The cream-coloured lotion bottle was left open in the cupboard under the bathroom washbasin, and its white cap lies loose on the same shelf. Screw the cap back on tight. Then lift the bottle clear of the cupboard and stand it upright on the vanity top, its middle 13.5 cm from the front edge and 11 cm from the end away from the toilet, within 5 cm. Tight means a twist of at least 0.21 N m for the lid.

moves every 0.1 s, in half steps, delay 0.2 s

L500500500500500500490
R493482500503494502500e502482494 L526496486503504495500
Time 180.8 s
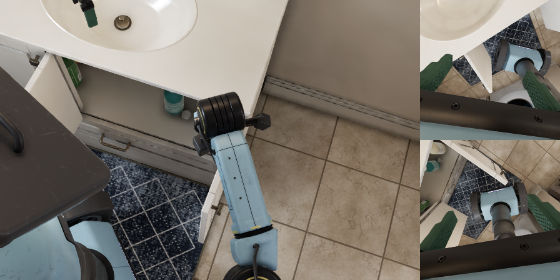C571 R514780339500600500545500411110e528740267 L443766419500600500544500410110e371731423

R483454501510486506500e504462486 L568490465509512487488e539460506
R476438501515482510500e504462483 L597492448512518481500e560448507
R471438501515480510500 L607502445513520480490
R468446501515480510500 L606512449512520477500
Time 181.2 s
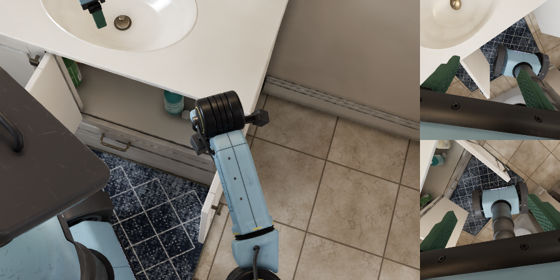C571 R511773339497600504550505414110e528736266 L452765414507600504539501408090e375727424

R466454502515480510500 L604522452511520476490
R462462500515480510500 L606530453510520478500
R461468499515480510500 L606536456508520479500e581472492
R460474500515480510500 L605540458507520478500e579480491
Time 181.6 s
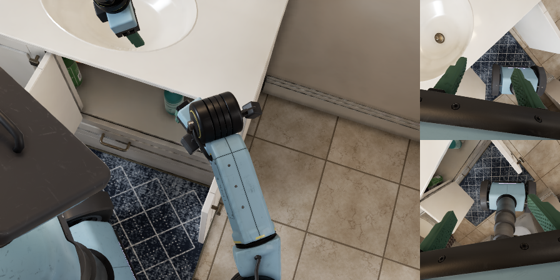C571 R504762339488598514562519424110e529733263 L475768404523597511526505403070e390717424

R458478502515480510500 L603542457506518475500e580492490
R458480499515480510500 L602544456504518474500e579500488
R456480498517480511500 L602546456503520476500
R458480499515480510500 L600546455501520477500
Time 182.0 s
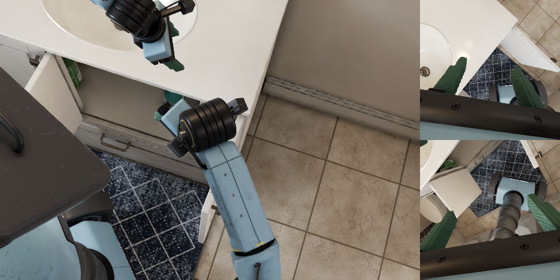C571 R496757339479595523571531436110e529734262 L497777395539591512513507401070e408712422

R458482499515480510500 L598548454500518474500
R467486500512486508500 L596548454498518473500
L598548451497518472500
L592548452495518471500
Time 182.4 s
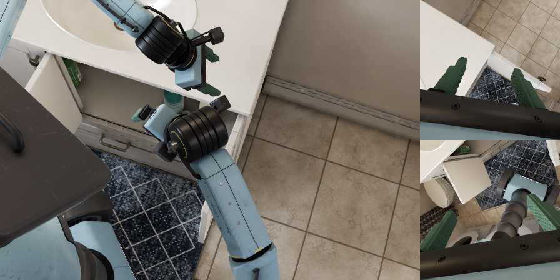C571 R488753339469591529576542450110e530737261 L515785386553585507502507400070e425716419

L586546455492520469500e549564486
L575544460488522466500
L562536466485520467500
L550534473483520468500
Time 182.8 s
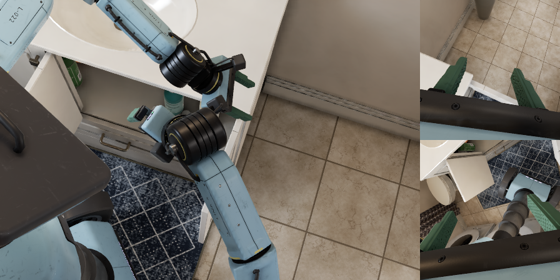C571 R486752339467589531576544453110e530738261 L535796376569572495489504401070e439728416

L540528478482520469500
L528526482482516469500
L519524486480514468500
L508526488479510465500
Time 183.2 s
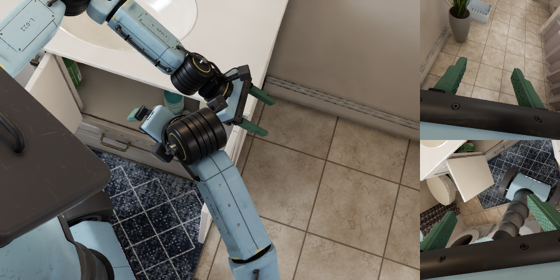C571 R486752339467589530576544453110e530738261 L547804368582551474472496404070e441746415

L498524489482504465500
L486524489484494466500
L478522490487486468500
L470526495491478473500
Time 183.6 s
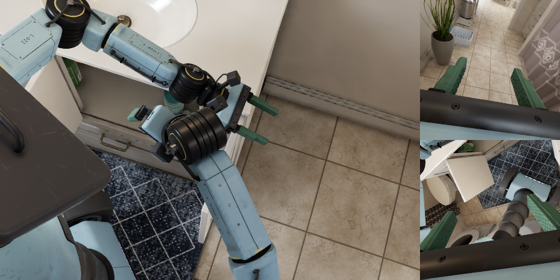C571 R486752339467589530576544453110e530738261 L548809364589526463464491407070e433773412

L464524496493472477500
L463524495495466482500
L463526495496462491500
L461526499497460498500
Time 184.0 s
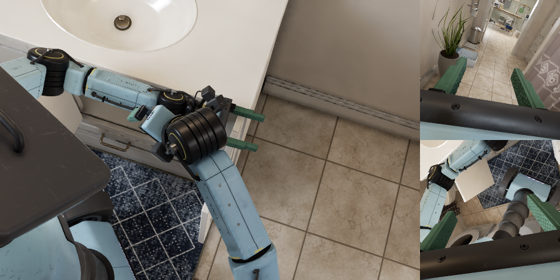C571 R486752339467589530576544453110e530738261 L541814362597506477477491403070e418802396

L460524503498460503500
L456522505496460510500
L454520506496462514500
L450518508495464518500
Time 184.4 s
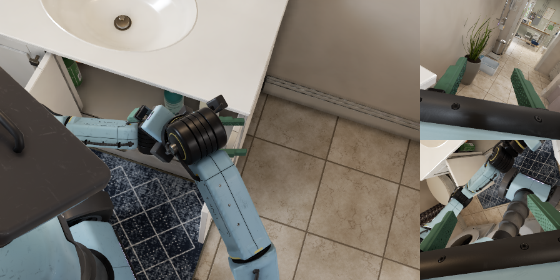C571 R486752339467589530576544453110e530738261 L534818362600504501502489401070e405818368

L448514512496468521500
L446512513496470526500
L445514515494474527500
L445516515492476531500
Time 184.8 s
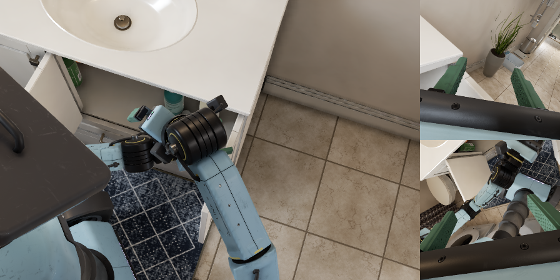C571 R486752339467589530576544453110e530738261 L522822364594519530532489406070e397821347

L448520519490480531500
L450526518488484533500
L455532519487486535500
L458536518486488536500
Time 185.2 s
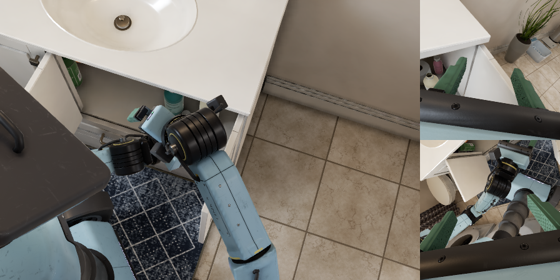C571 R486752339467589530576544453110e530738261 L510826368581541542549493413070e394821340

L459538516485492535500
L456538517483494534500
L455536519481494533500
L454532523481496533500
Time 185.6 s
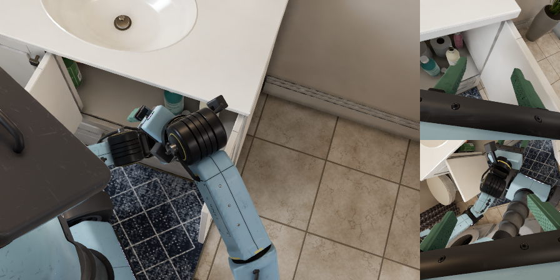C571 R486752339467589530576544453110e530738261 L501834372563565542557498418070e395821339

L455530530480498535500
L462524530483500527500
L480512516490500515500
hold
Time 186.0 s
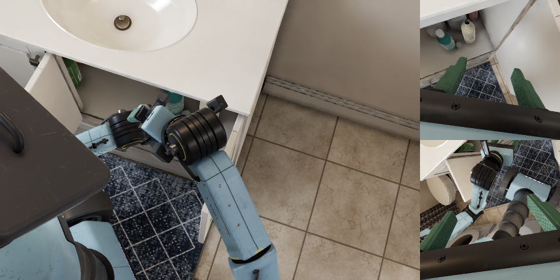C571 R486752339467589530576544453110e530738261 L491841378544583533560501420070e399821342

hold
L500500500
L500502500
R500506500e500506500 L500508500e497508501
R500516500e500516500 L500516500e497516501
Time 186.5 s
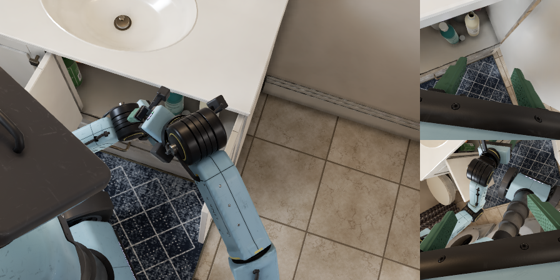C571 R486752339467589530576544453110e530738261 L490842379541586531560501420070e400821343

R500524500e499526502 L500524500e498526499
R500532500e499534502 L500532500e498534499
R500540500e500540500 L500540500e498540499
R500546500e501544498 L500546500e497542501
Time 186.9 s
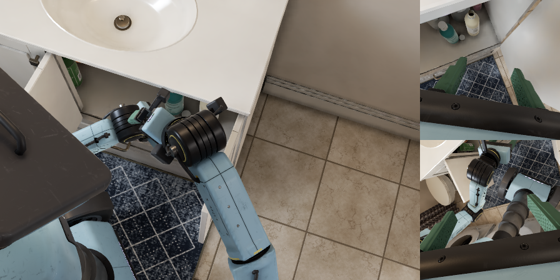C571 R486755339467589530576544453110e530741261 L490845379541586531560501420070e400824344

R500550500e501546498 L500550500e496542500
R500548500e501546498 L500548500e496542500
R500544500e500542500 L500544500e498542499
R500540500e500540500 L500540500e500542500
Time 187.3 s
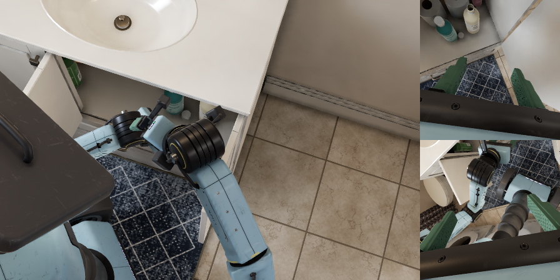C571 R486765339467589530576544453110e530750261 L490855379541586531560501420070e400833343

R500540500e500540500 L500540500e500542500
R500542500e500542500 L500542500e498542499
R500540500e500542500 L500540500e500542500
R500542500e500542500 L500542500e500542500
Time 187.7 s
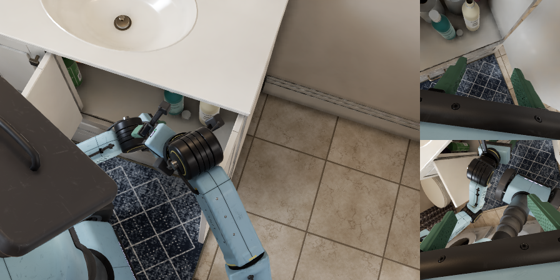C571 R486774339467589530576544453110e530759261 L490864379541586531560501420070e399842343

R500540500e500540500 L500540500e500542500
R500544500e500542500 L500542500e498542499
R500542500e500542500 L500540500e498542499
R500540500e500540500 L500540500e500542500
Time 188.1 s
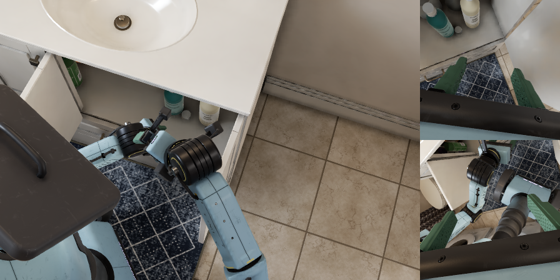C571 R486782339467589530576544453110e530768261 L490872379541586531560501420070e399851343

R500540500e500542500 L500542500e500542500
R500540500e500542500 L500540500e500542500
R500542500e500542500 L500542500e498542499
R500540500e500540500 L500540500e500542500
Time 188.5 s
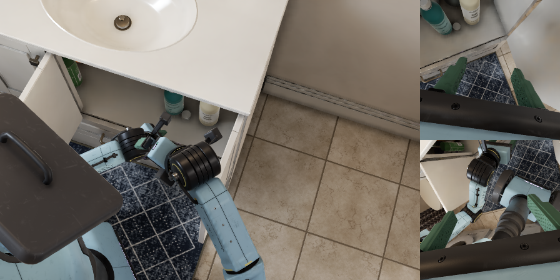C571 R486792339467589530576544453110e530777261 L490882379541586531560501420070e399860343

R500540500e500540500 L500542500e500542500
R500542500e500542500 L500542500e500542500
R500542500e500542500 L500542500e500542500
R500542500e500542500 L500542500e500542500
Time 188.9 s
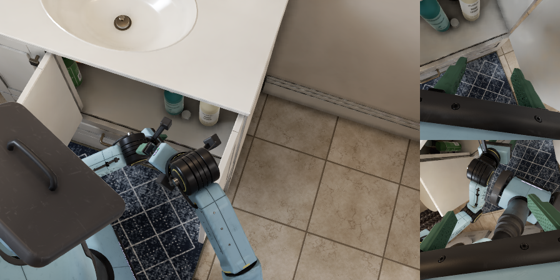C571 R486801339467589530576544453110e530786261 L490891379541586531560501420070e399869343

R500544500e500544500 L500542500e500542500
R500542500e500542500 L500540500e500542500
R500540500e500540500 L500540500e500542500
R500540500e500540500 L500540500e500542500
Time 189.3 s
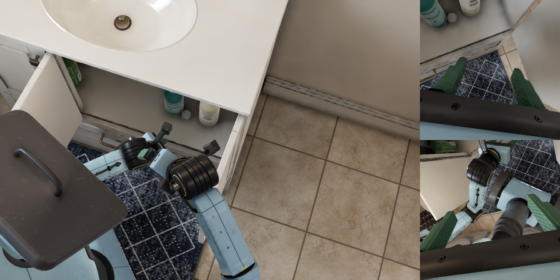C571 R486810339467589530576544453110e530795261 L490900379541586531560501420070e399878343

R500540500e499540502 L500540500e500542500
R500534500e499538502 L500534500e502542501
R500526500e499532502 L500528500e503538502
R500518500e499520502 L500518500e502526501
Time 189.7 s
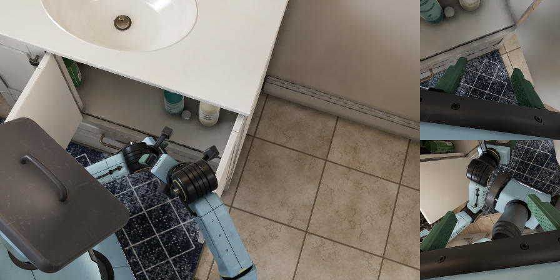C571 R486819339467589530576544453110e530804261 L490909379541586531560501420070e400887343

R500510500 L500510500e500512500
hold
hold
L501506506501496498495
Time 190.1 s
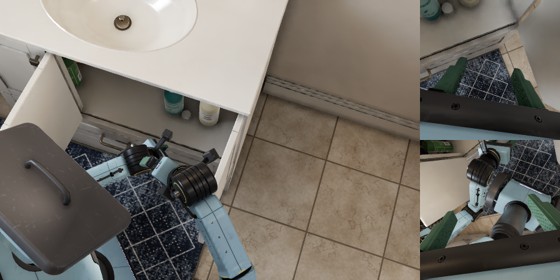C571 R486823339467589530576544453110e530809261 L490913379541586531560501420070e400893344

L506528532506484494500
L511554564510472492491
L510568580514466490500
L511568583515464488486
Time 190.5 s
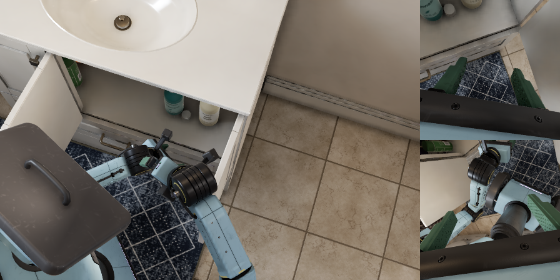C571 R486823339467589530576544453110e530809261 L490914380541585533562501421070e400893343

L512568581515464488500
L512566581514466490494
L512566581515466491500
R500500500 L514566582514468490489
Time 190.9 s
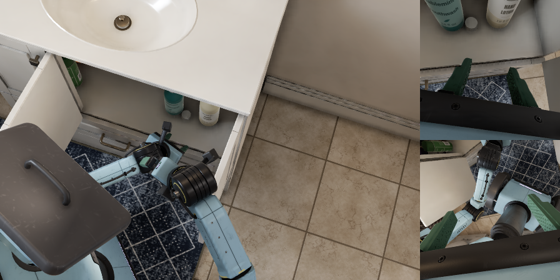C571 R486823339467589530576544453110e530809261 L493930399536577553581502442056e403893344

L518566580513472491500
L518558573510476492500
L511534545506486494500
L504512517
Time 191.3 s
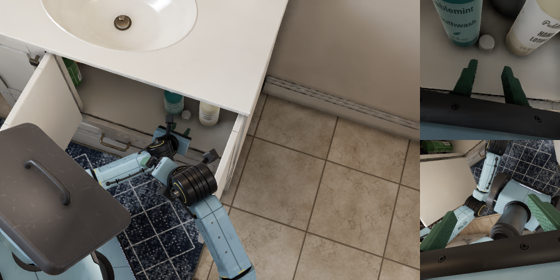C571 R486823339467589530576544453110e530809261 L496944416527569567592501462039e415891348

hold
hold
L504510517
L505520529500498500500
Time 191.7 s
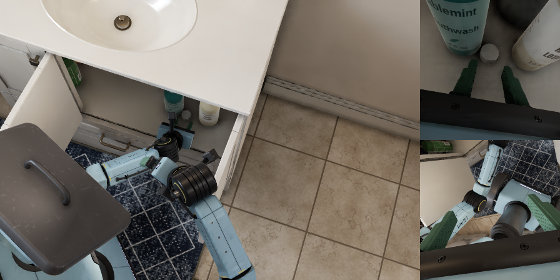C571 R486823339467589530576544453110e530809261 L497949422524567570595500467039e420890352

L506518532
L507510523
L506506520
L505504518
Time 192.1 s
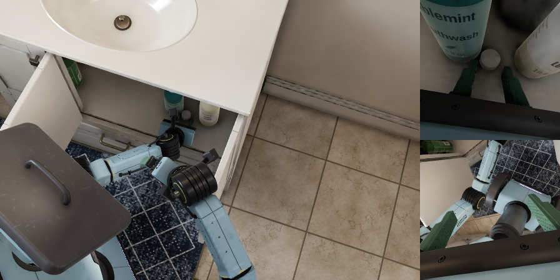C571 R486823339467589530576544453110e530809261 L498951427524567570595500468039e423888356

L502502511
hold
hold
L500500500500500500482
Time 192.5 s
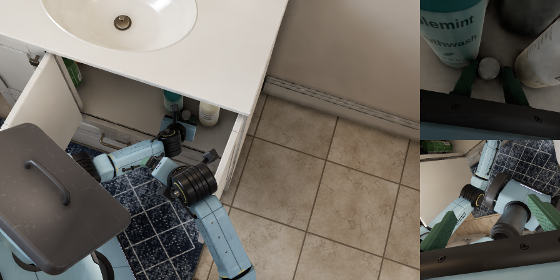C571 R486823339467589530576544453110e530809261 L499952430524567570595500468039e425887359

hold
hold
hold
L500496496
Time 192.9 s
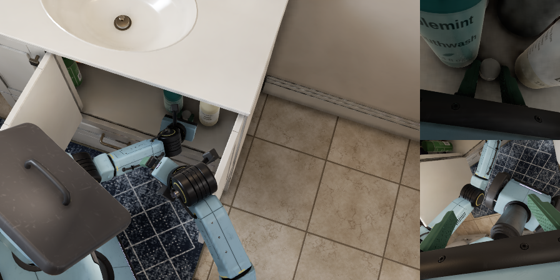C571 R486823339467589530576544453110e530809261 L499952430524567570595500468031e425887359

L501476477500502500500
L503452459500504500500
L508428458503510499500e463514469
L515410469507516497500
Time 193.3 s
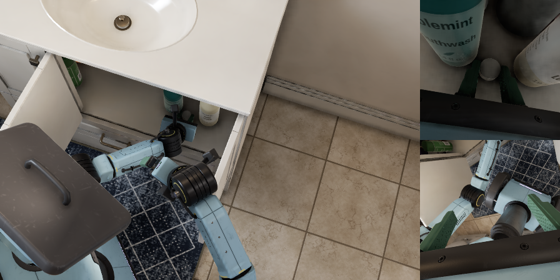C571 R486823339467589530576544453110e530809261 L499950428524567570595500468030e424888357

L521400475507522497500
R497500498502498501500 L521396478507522497500
R484500492508488505500 L522396481505522496500
R468502487516478512500 L523398482506524494500
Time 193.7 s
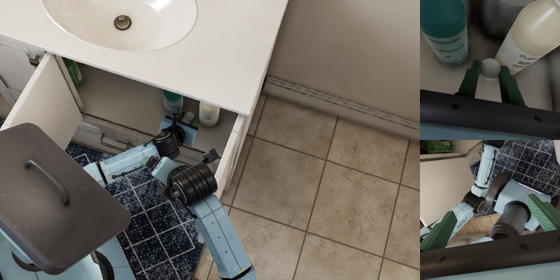C571 R486823339467589530576544453110e530809261 L501935421531565570591500460030e416891351

R463508484521474516500 L530400491508524495500
R461514482522474514500 L535414505507522497500e507494540
R461520482525474513500 L543444532505518496500
R462524485523476512500 L543474551504514498500
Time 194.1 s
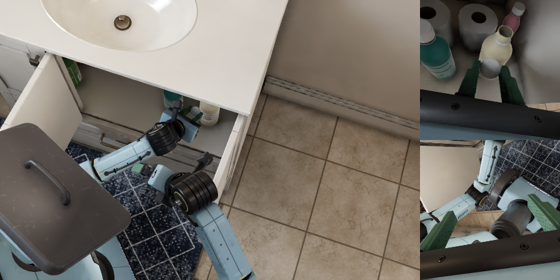C571 R480824336456583534578554468110e530816258 L507910417546560565582499443030e414891353

R478516490515484507500 L529492540501508498500
R492506497505494503500 L511498516501504498500
hold
R500500500 L498502499
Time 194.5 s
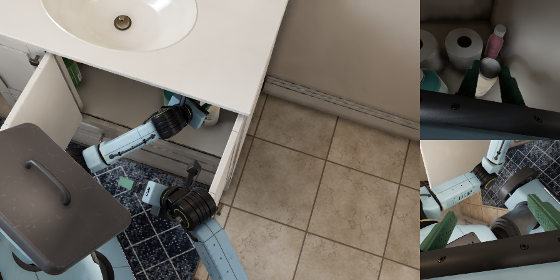C571 R473828333444574538576564489110e530827254 L515902424553558562576500435030e418888363

L499502502
L505510508505500496500
L509520515511500490500
L509520513
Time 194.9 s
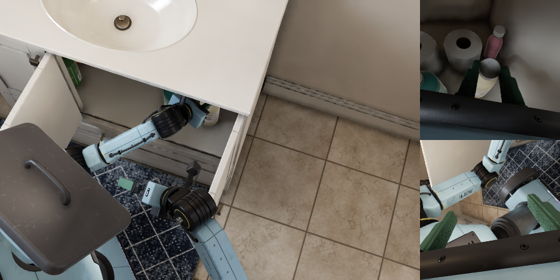C571 R473828333443573538576564490110e530827254 L515902425554557562575500434030e418888364

L505514508
L506506506
L506504506
L506500506
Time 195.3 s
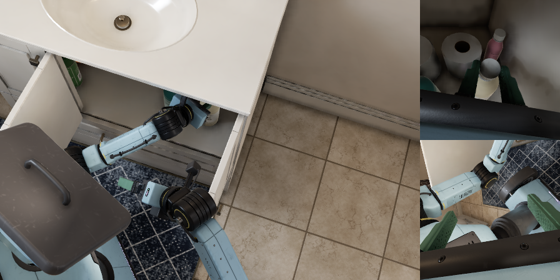C571 R473828333443573538576564490110e530827254 L517906427557552564575500434030e417889364

L504500505
L502500504494500506500
L502502501485500512500
L503502499481500514500
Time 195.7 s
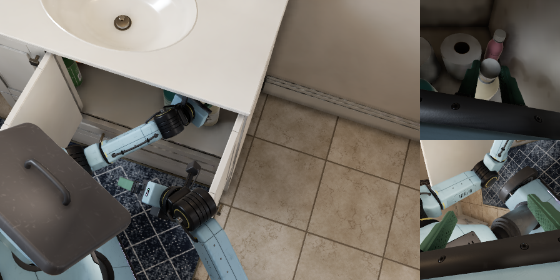C571 R473828333443573538576564490110e530827254 L518906428557552564575500434030e419888364

L501504498483502515500
L500508500488508511500
L500510500494516506500
L500508500499526502500
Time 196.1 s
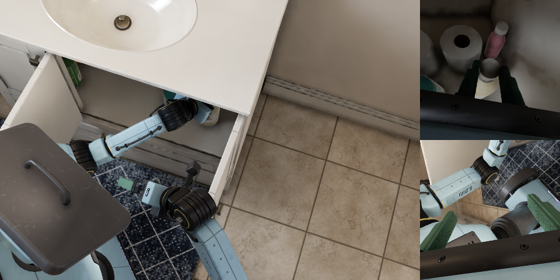C571 R473828333443573538576564490110e530827254 L518907429551564558575500434030e423886368

L500504500500532500500
L498502499500522500500
hold
hold
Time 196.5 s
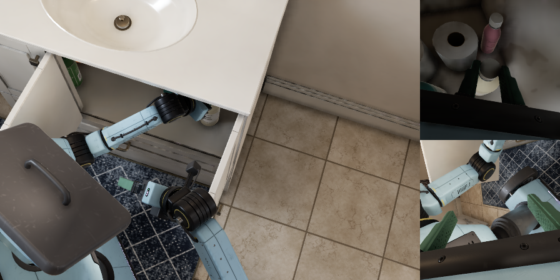C571 R473828333443573538576564490110e530827254 L518909429556567549565500424030e419885374

hold
L500500500498500499522
hold
hold
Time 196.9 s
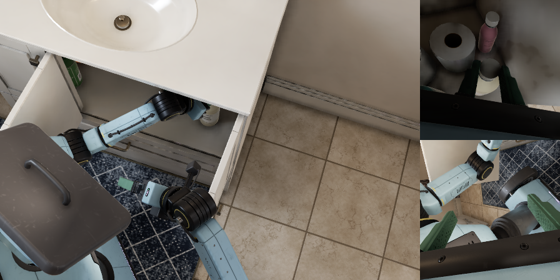C571 R473828333443573538576564489110e530827254 L518909428559567545560500420030e418885375

hold
L497504498503498499517
L476514485506492494500
L458528473512484489511
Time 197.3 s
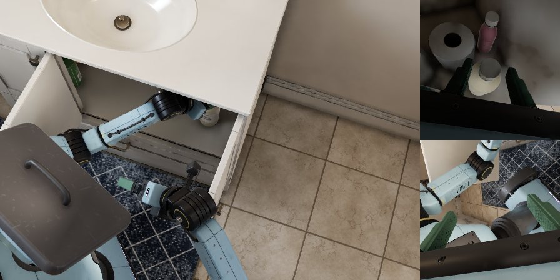C571 R473828333443573538576564489110e530827254 L518909428560567544560500420052e418885375

L466542476514480485500
L485552486514480485504
L499558494514480485500
L506562499516482486503
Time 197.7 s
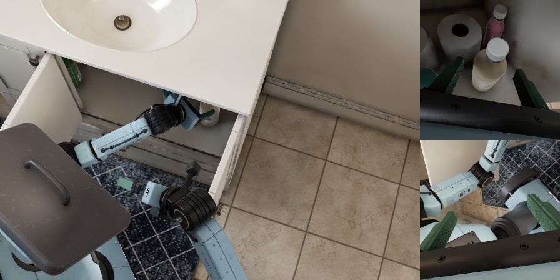C571 R473828333443573538576564490110e530827254 L512914424560559554567501426077e411890365

L509562501515482488500
L511558498512484489500e545492455
L508538495507490493500e528494478
hold
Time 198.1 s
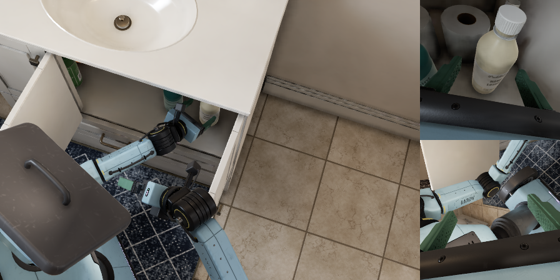C571 R473828333443573538576564489110e530827254 L512925424557548566575501434084e417890351

hold
hold
L511510512
L523520524
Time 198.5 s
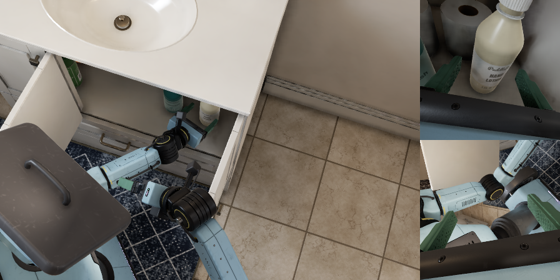C571 R473828333443573538576564489110e530827254 L514932423556543571579500439084e420890348

L529520528
L526518526
L520512525501500498500
L518508521
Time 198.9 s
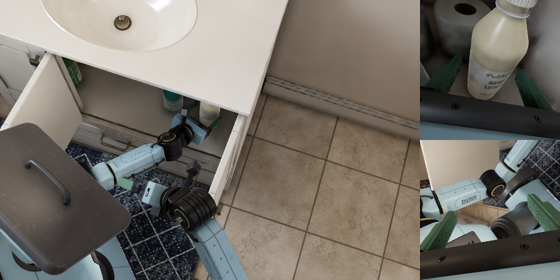C571 R473828333443573538576564489110e530827254 L518935427555543571579500439084e426888352

L510502511
L502500504
L500500500
L500500500500500500476
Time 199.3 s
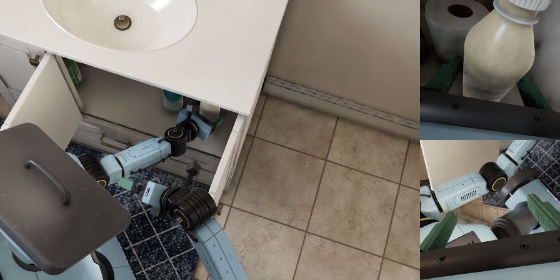C571 R473828333443573538576564490110e530827254 L521937431556542572579500439084e431885357

hold
hold
hold
L500500500500500500494
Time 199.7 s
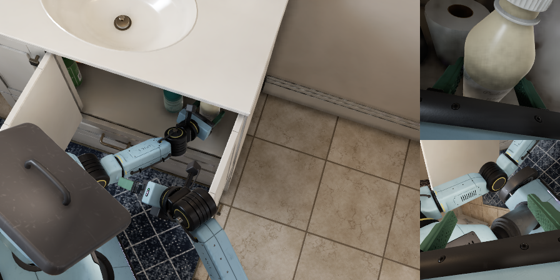C571 R473828333443573538576564490110e530827254 L521937431556542572579500439072e431885357

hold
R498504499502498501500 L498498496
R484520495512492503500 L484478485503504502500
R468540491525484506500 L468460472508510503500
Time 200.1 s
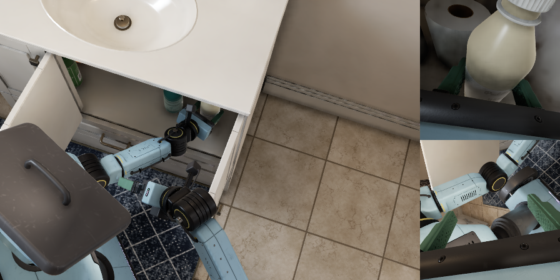C571 R473828333443573538576564490110e530827254 L521937431556542572579500439063e431885357

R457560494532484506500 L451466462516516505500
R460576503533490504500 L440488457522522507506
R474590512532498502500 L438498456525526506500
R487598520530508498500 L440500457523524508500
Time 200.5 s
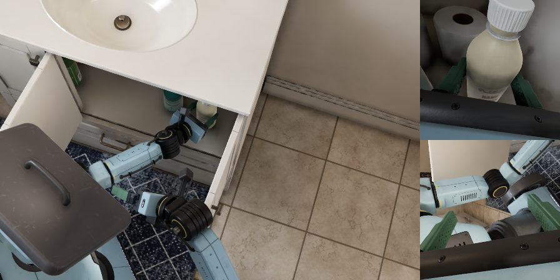C571 R467836332437565543574567506110e527839250 L515931426559539570575505434065e420890351

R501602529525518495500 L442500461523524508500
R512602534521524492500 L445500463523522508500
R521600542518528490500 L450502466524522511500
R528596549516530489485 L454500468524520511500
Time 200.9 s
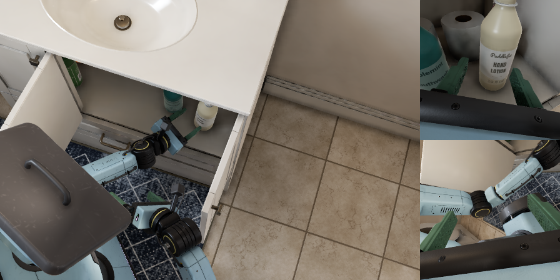C571 R464856336440554559575564517110e519857239 L502931416570531564561521423066e401893347

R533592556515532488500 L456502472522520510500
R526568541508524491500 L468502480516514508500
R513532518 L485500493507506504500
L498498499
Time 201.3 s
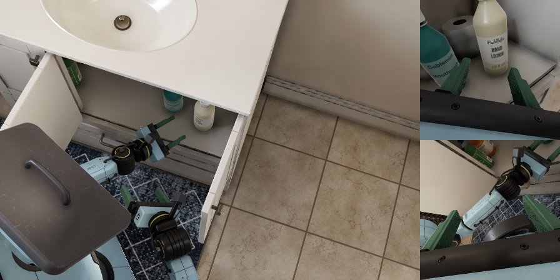C571 R468874344455550574581557510097e508869234 L493931409576527559548537420060e389892341

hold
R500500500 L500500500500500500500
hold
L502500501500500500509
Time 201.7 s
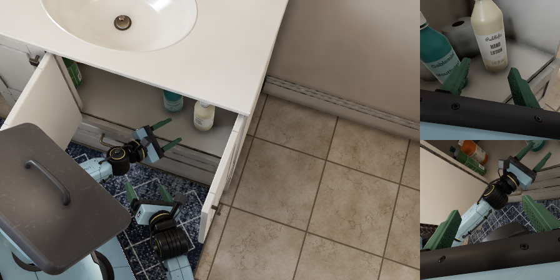C571 R470881348463549579583555505095e506871234 L490931407578526556543542420060e387892340

L510502504492492497500
L521504508483482494517
L529506511478478490500
L531506510476478489505
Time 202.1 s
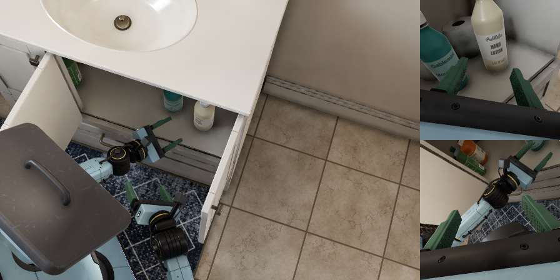C571 R470881348463549579583555505095e506872234 L491931408577527557545540420069e388892341

L529508511475478491500
L530508512475478491504
L535508515477478492500
L540508519477478492500
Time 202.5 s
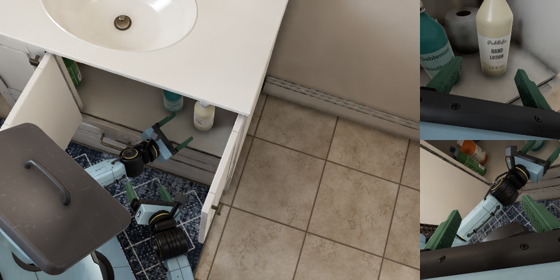C571 R470881348463549579583555505095e506872234 L497932410571531564558525423082e397893340

L545508522478478490500
L546508520479480492500
L532506513486486496500
L513502506
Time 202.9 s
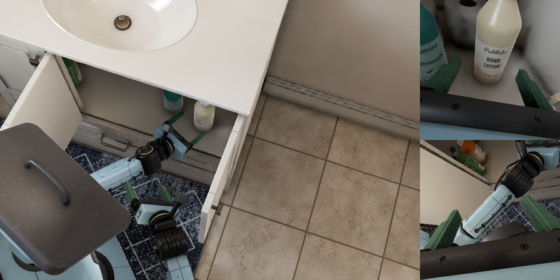C571 R470881348463549579584555505095e506872234 L506934415561539569573506432086e411892340

hold
hold
L509504515
L520508532
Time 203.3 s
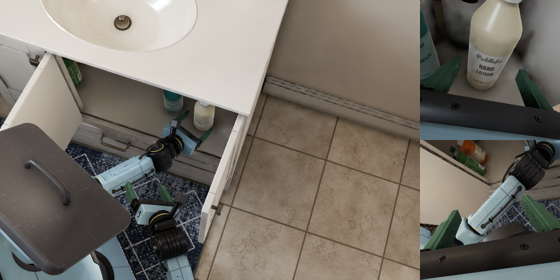C571 R470881348463549579583555505095e506872234 L510934417557542570577500437086e417890341

L523508538
L522508533
L521506527
L518506521498500499500
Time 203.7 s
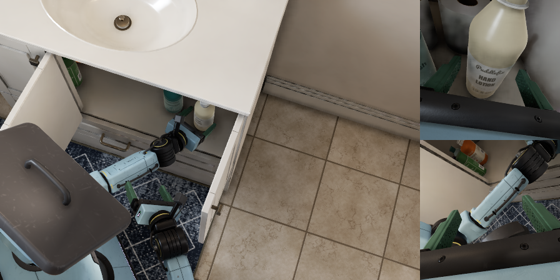C571 R470881348463549579583555505095e506872234 L513936422557542570577501437086e422889346

L510502511
hold
L500500500
L500500500500500500460
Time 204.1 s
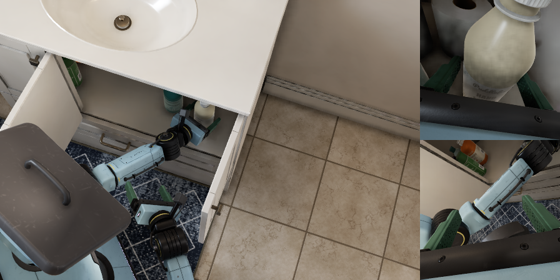C571 R470881348463549579583555505095e506871234 L517937427558542570577500437086e426888350

L500500500500500500460
L500500500500500500460
L501500498500500500460
L500500500500500500490
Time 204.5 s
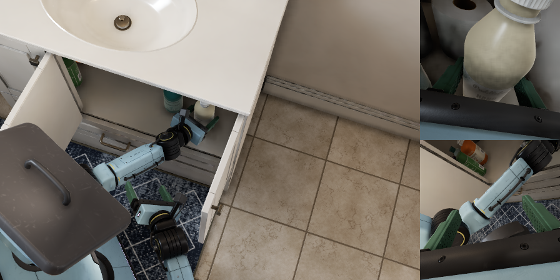C571 R470881348463549579583555505095e506871234 L517937427558542570577500436072e426888350

L500500500500500500490
L498498499500500500490
L486478489504504500500
L470460476510510504500e435520490
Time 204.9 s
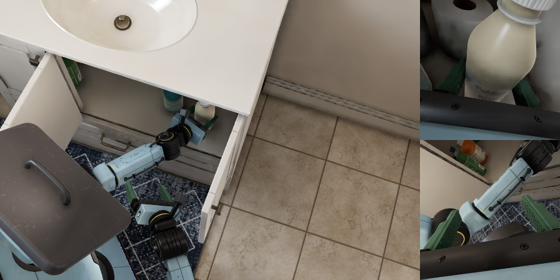C571 R470881348463549579583555505095e506871234 L517937427558542570577500437063e426888350

L458464469517516504500e415522491
L451482469521522504500e415518491
L448494469523524505500e419512489
L451496469523524505500e425508490
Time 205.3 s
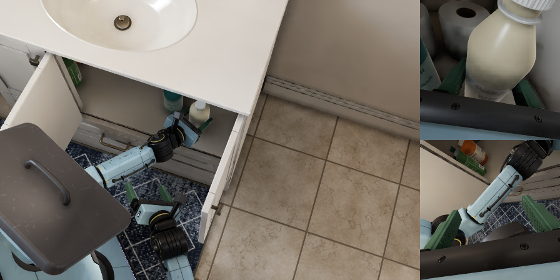C571 R470881348463549579583555505095e506871234 L511932422561539569573506432063e415891348

L451498469523522508500
R501506503 L454498471523522508500
R500536522505508496500 L456498472523520508500
R502570542506516490485 L458500473522518510500
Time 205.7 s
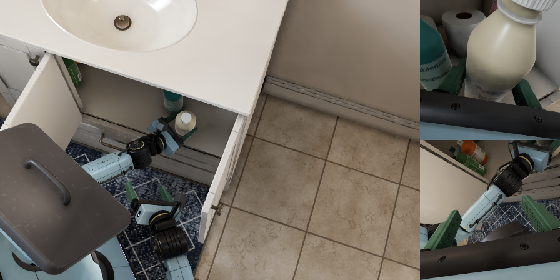C571 R470881348463549579583555505095e506872234 L500931415571532563559521422063e398893346

R503584554500520488500 L459500471522518510500
R507582564493520488471 L460500474524518511500
R514564568483518489500 L461500472524516511500
R519546567473516490484 L461500472522516510500
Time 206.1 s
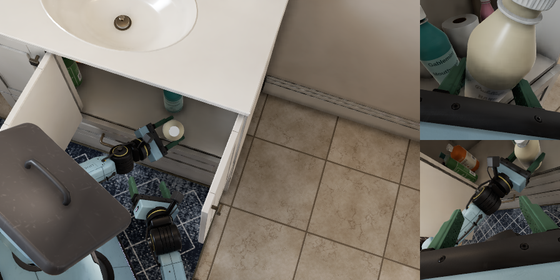C571 R470893356473549583587550498080e498878238 L491931409578527557546538419063e388892341

R525528561469514492500 L461502472521516511500
R523518553467512496500e495482594 L464502475521516511500
R524510548465512495500e495474594 L476500485515510507500e499492468
R520504543467510496500 L492498495e507496481
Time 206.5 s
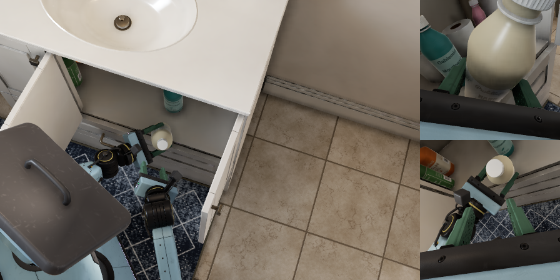C571 R474904370486564576589542481050e493880256 L483932403583525551532555422063e383890331

R513500525481506497500 Le505500496
hold
hold
R500500500500500500500
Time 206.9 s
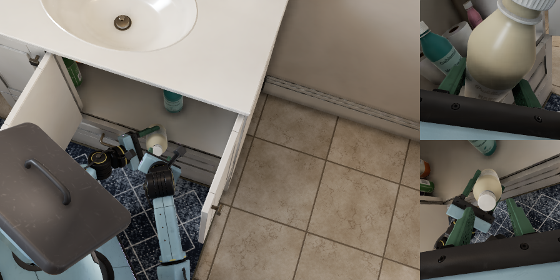C571 R478905379493579561588534467050e492874272 L480932401584524549526560425063e383889327

R500500500
R499500502
R495510511e505490510 L500498500501500498500
R492520521500500500497e508484517
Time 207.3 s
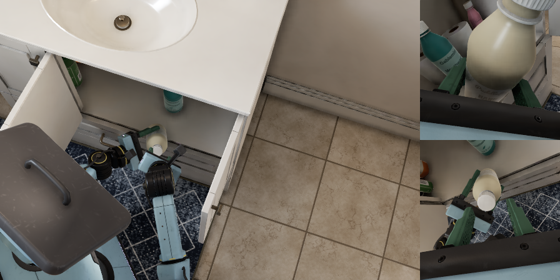C571 R478905379493579561588534466050e492874272 L480932401584524549526560425063e383889328

R492524523e502488520
R492522521e491496518
R494522517
R498520515
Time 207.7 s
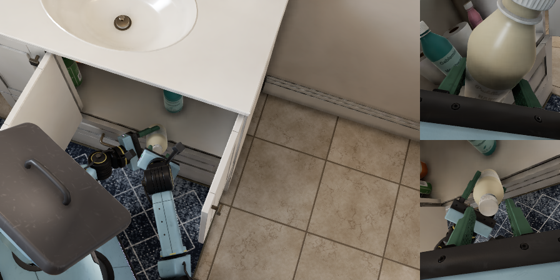C571 R477909382493579561588534466047e493872276 L480932401584523549527560425063e384889327

R499512509
hold
hold
R501500498500500500479
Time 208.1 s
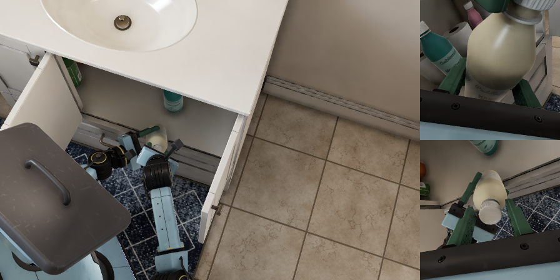C571 R476913386493579561588534466047e491872278 L480932401584523549527560425063e384889327

hold
R500500500
hold
hold
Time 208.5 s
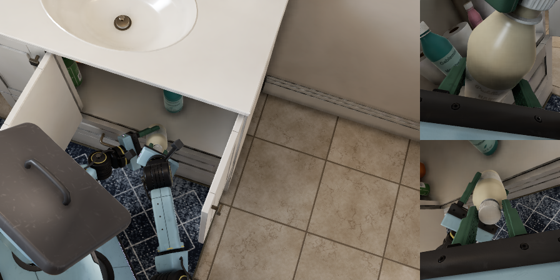C571 R476913385493579561588534466031e491872278 L480932401584523549527560425063e384889327

R500500500500500500493
R499502502500506504504
R499502502496536528500
R499502502494568553500e472518499
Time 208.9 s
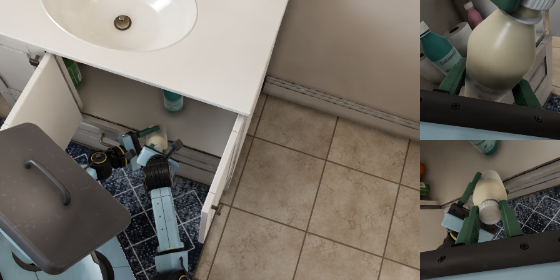C571 R476913385493579561588534466031e491872278 L480932401584523549527560425063e384889327

R500502500494586565500e482512498
R500500500493588567500e493504500
R499500502494590569500e496502500
R499500502494590569500e496502500
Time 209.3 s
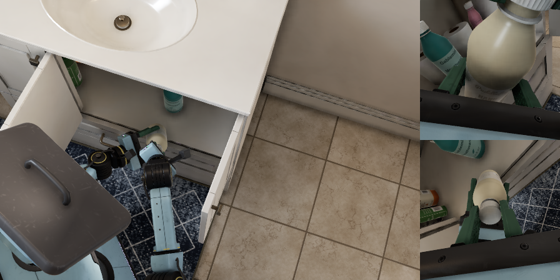C571 R476913386493579560552555434031e487874278 L480932401584523549527560425063e384889327

R499500502493588567500e496502500
R499500502493588567500e496502500
R499500502493590567500e501500498
R500500500495590568500e504498500
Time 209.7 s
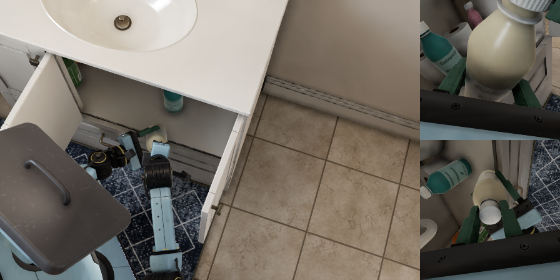C571 R476913385492580560472556422031e486874278 L480932401584523548527560425063e384889327

R502500501495590568500e503500499
R502500501493590567500e497502501
R501498503493590567500e496502502
R501498503493590567500e496502502
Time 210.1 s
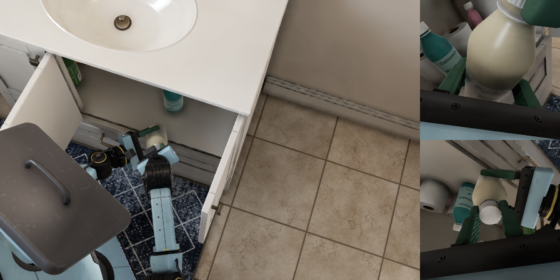C571 R476913385492579560416527453031e486874278 L480932401584523548527560424063e384889327

R502498501493590567500e496502502
R502498501493590567500e497500501
R502498501493590567500e503496502
R502500501491590566500e505496503
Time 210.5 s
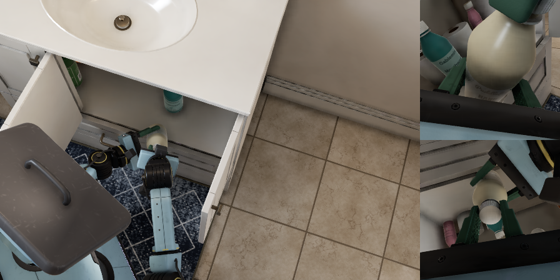C571 R476913386492579560404478516031e486875278 L480932401584523548527559424063e383889328

R503498499491590566500e502498501
R503498499492590568500e497500501
R503498499492590568500e497500501
R503500499490590567500e498502503
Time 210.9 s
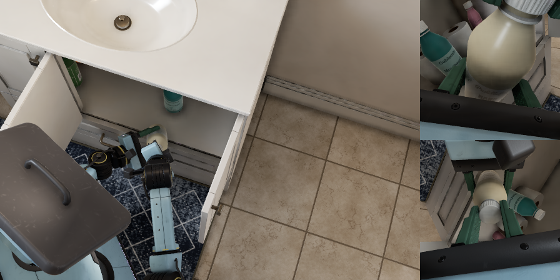C571 R476913386492579561464441572031e486875278 L480932400584524548527559424063e383889328

R501498498491590566500e496502502
R501498498491584563500e487506501
R500498500495554542500
hold
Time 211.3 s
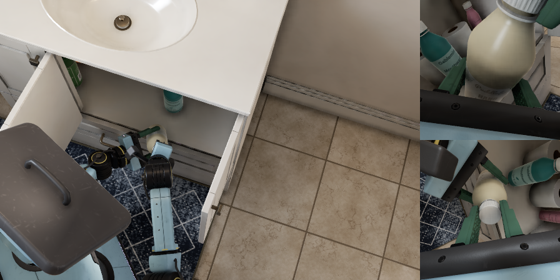C571 R476913386492579561543448573031e485875278 L480932400585524548526560424063e383889328

R498496499501508506500
hold
hold
R500498500501502503525
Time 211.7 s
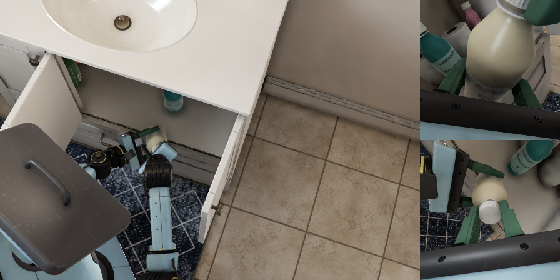C571 R476913386493580560567459562031e483876278 L480932400585524547525561424063e382889328

hold
hold
R499502497502502501500
R500496496
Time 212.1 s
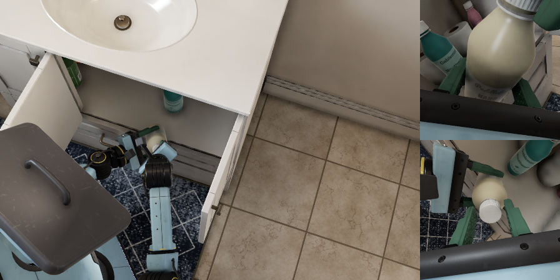C571 R476913386492580560567460562051e483876278 L480932401584524549527560425063e384889327

R503476473500502500500
R506456449501502503500
R515474424500506507500
R520502409500510512500e519526415 L504492498498500499500
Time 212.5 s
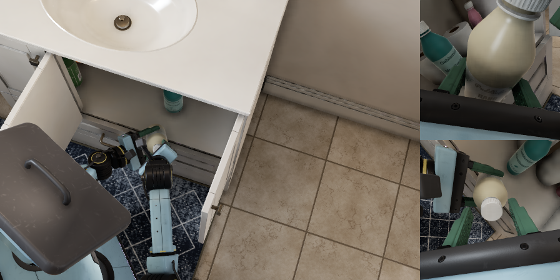C571 R476911384493579561568460561056e484877276 L480932401584523549527560425063e384889327

R519522400500512514500e511526400 L523460491495496492500
R512528399500512514500 L541424484492490483500
R509530397499510513500 L548404474486486477500
R505528403500508512500 L544406469481484474500
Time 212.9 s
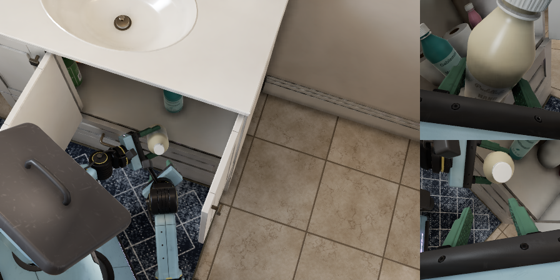C571 R480909365491578561575465556056e488882259 L482929400584523549529558424063e382889328

R503516440500506507500 L546418465476484475500
R500506478 L553426470472484480500
L553438477471486486500
L551446476468488491500
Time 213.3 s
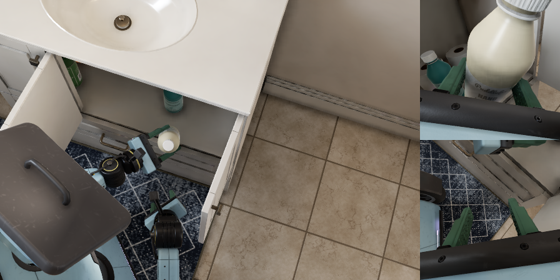C571 R481914347489578562581471551056e486885239 L491910393581515557547541422063e379889333

L548452476464490496500
L545458481465494503500
L539462487466500509500
L531464489469506516500
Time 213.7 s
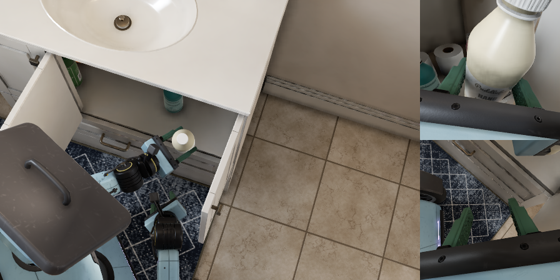C571 R481914346488578562581471551056e486885239 L502898389576524560557518420063e389892336

L518466490473512521500
L508466491478514524500
L495464492484514528500
L484464492494514532500
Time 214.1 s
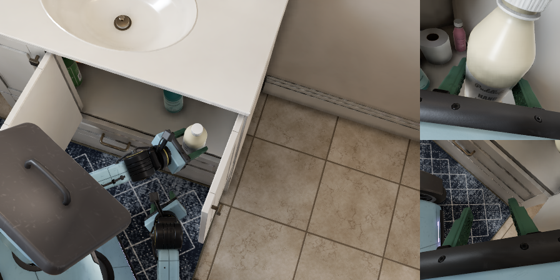C571 R481914347488578562581471551056e486885239 L508892387574543552555505417063e400893345

L477460488506510532500
L476456485515504529500
L478448486524496522500
L481442488531490515500
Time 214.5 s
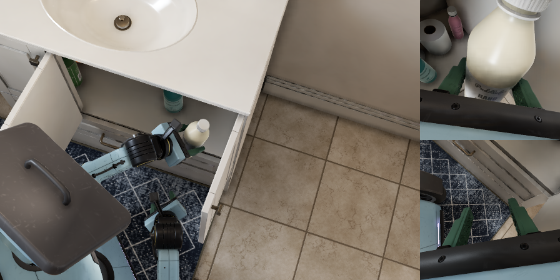C571 R481914347488578562581471551056e486885239 L506883384565564540544511411063e411892352

L486436489535488505500e532492509
L490430489535486497500e530492509
L498426489534486491500e529492495
L502420485533488485500e530492472
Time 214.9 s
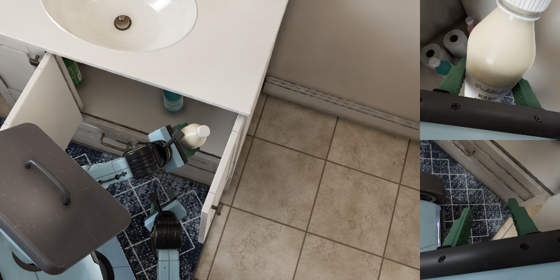C571 R481914347488578562581471551056e486885239 L503873382556563554545532416063e419890354

L504410479531490482500e532490473
L503404473530492479500
L504400467528494475500
L505398463524496473500
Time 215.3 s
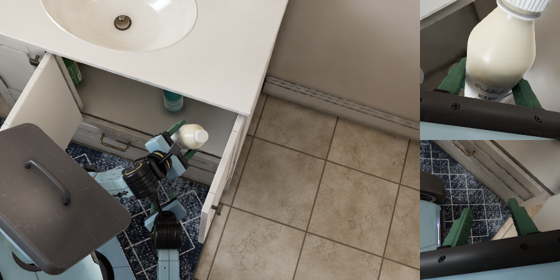C571 R481914347488578562581471551056e486885239 L502854378554540574556548433063e425888351

L505394463520498472500
L507390467517500473500e557470496
L512390481514500474500e562464504
L518392502512502474500e564460508
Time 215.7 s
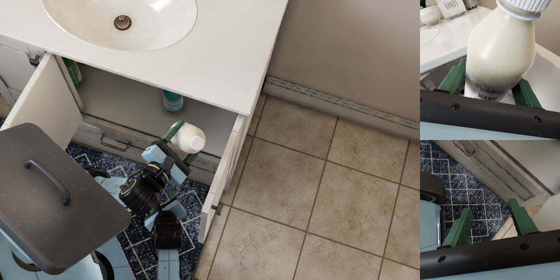C571 R481914347488578562581471551056e486885239 L503832370557515581568547444063e435884349

L521400530505502477500e561456520
L522410552498502480500e557452537
L524430574491500485500e548454540
L527452588485500490500e538460534
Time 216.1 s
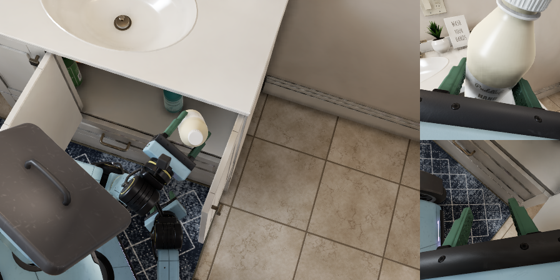C571 R481914347488578562581471551056e486885239 L506812369559500581575540446063e448876351

L530474598480500494500e529466528
L533492601475500498500e526468526
L535506601471500501500e524466525
L535512601467500503500
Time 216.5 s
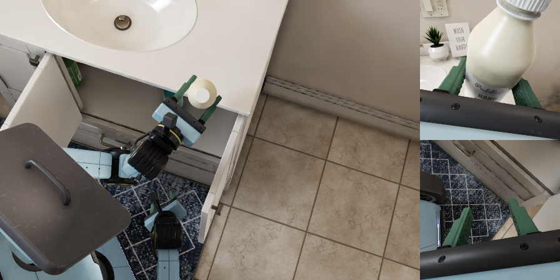C571 R481914347489578562581471551056e486885239 L512798389558502581578526443063e457866358

L533516597466500505500
L530520590463500505500
L528524582465500503500
L524530570467500503500
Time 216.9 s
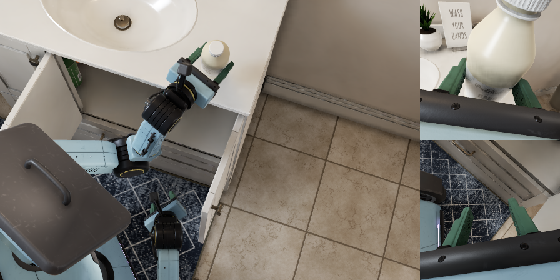C571 R481914347489578562581471551056e486885239 L519800410558522579578513439063e462858363

L515544547477500502500
L507552523489500502500
L503544507
L502526501
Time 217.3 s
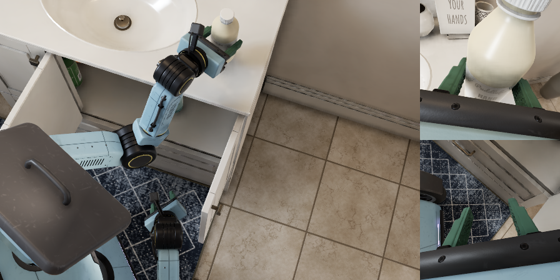C571 R481914347488578562581471551056e486885239 L524807425557540571578501437063e466851367

L498514499
L498510499
L500508500
L500506500
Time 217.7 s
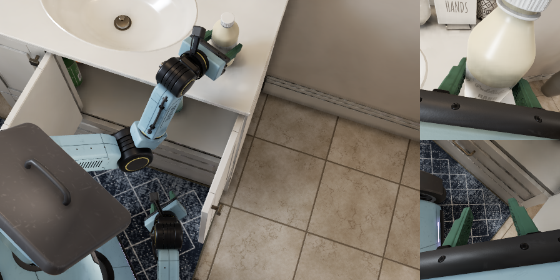C571 R481914347488578562581471551056e486885239 L525813426557542571578500437063e463856366

L500506500497500501500
hold
hold
hold
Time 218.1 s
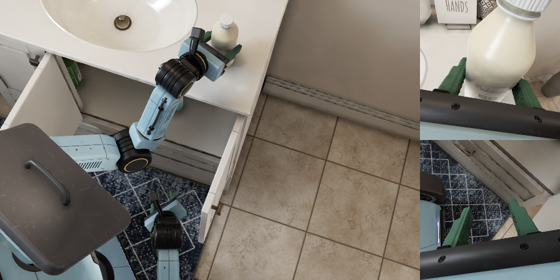C571 R481914347489578562581471551056e486885239 L524814426557541571578500437063e463857366

L503508499499500502537
hold
hold
hold
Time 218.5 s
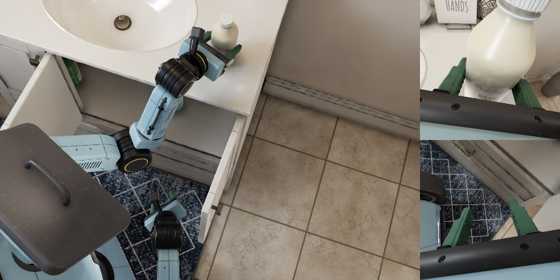C571 R481914347489578562581471551056e486885239 L525814426557541571578500437068e463857366

hold
hold
L489496488
L469490466
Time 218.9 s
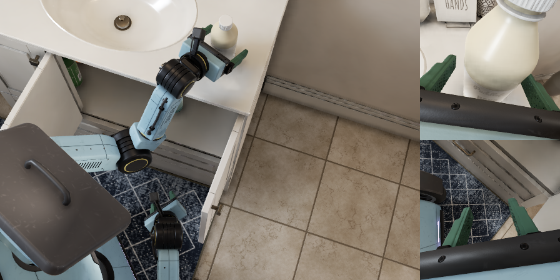C571 R481914347488578562581471551056e486885239 L525815426557542571578500437100e463857366

L455486448504500498500
L448486441506500494500
L441486436511500490500
L437484431518498487500
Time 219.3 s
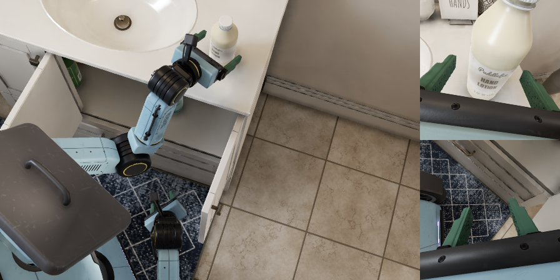C571 R481914347488578562581471551056e486885239 L519813420557541571578500437100e462859363

L447488445515498488500
L474494474
L494498494501500498500
hold
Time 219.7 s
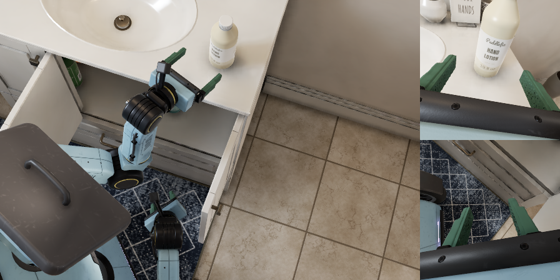C571 R481914347488578562581471551056e486885239 L507810406560529575578500437100e457867356

hold
hold
hold
hold
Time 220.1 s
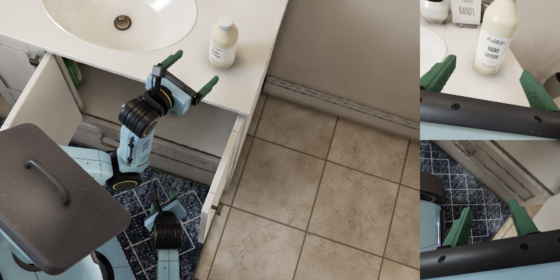C571 R481914347488578562581471551056e486885239 L506810405560528575578500437100e457867356

hold
hold
hold
hold
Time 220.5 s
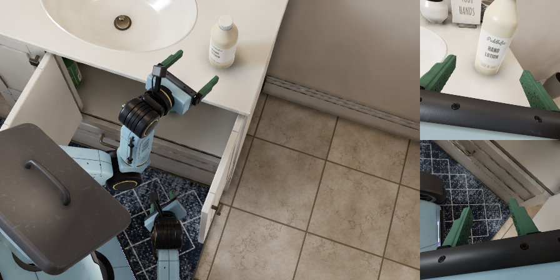C571 R481914347488578562581471551056e486885239 L506810405560528575578500437100e457867356

done
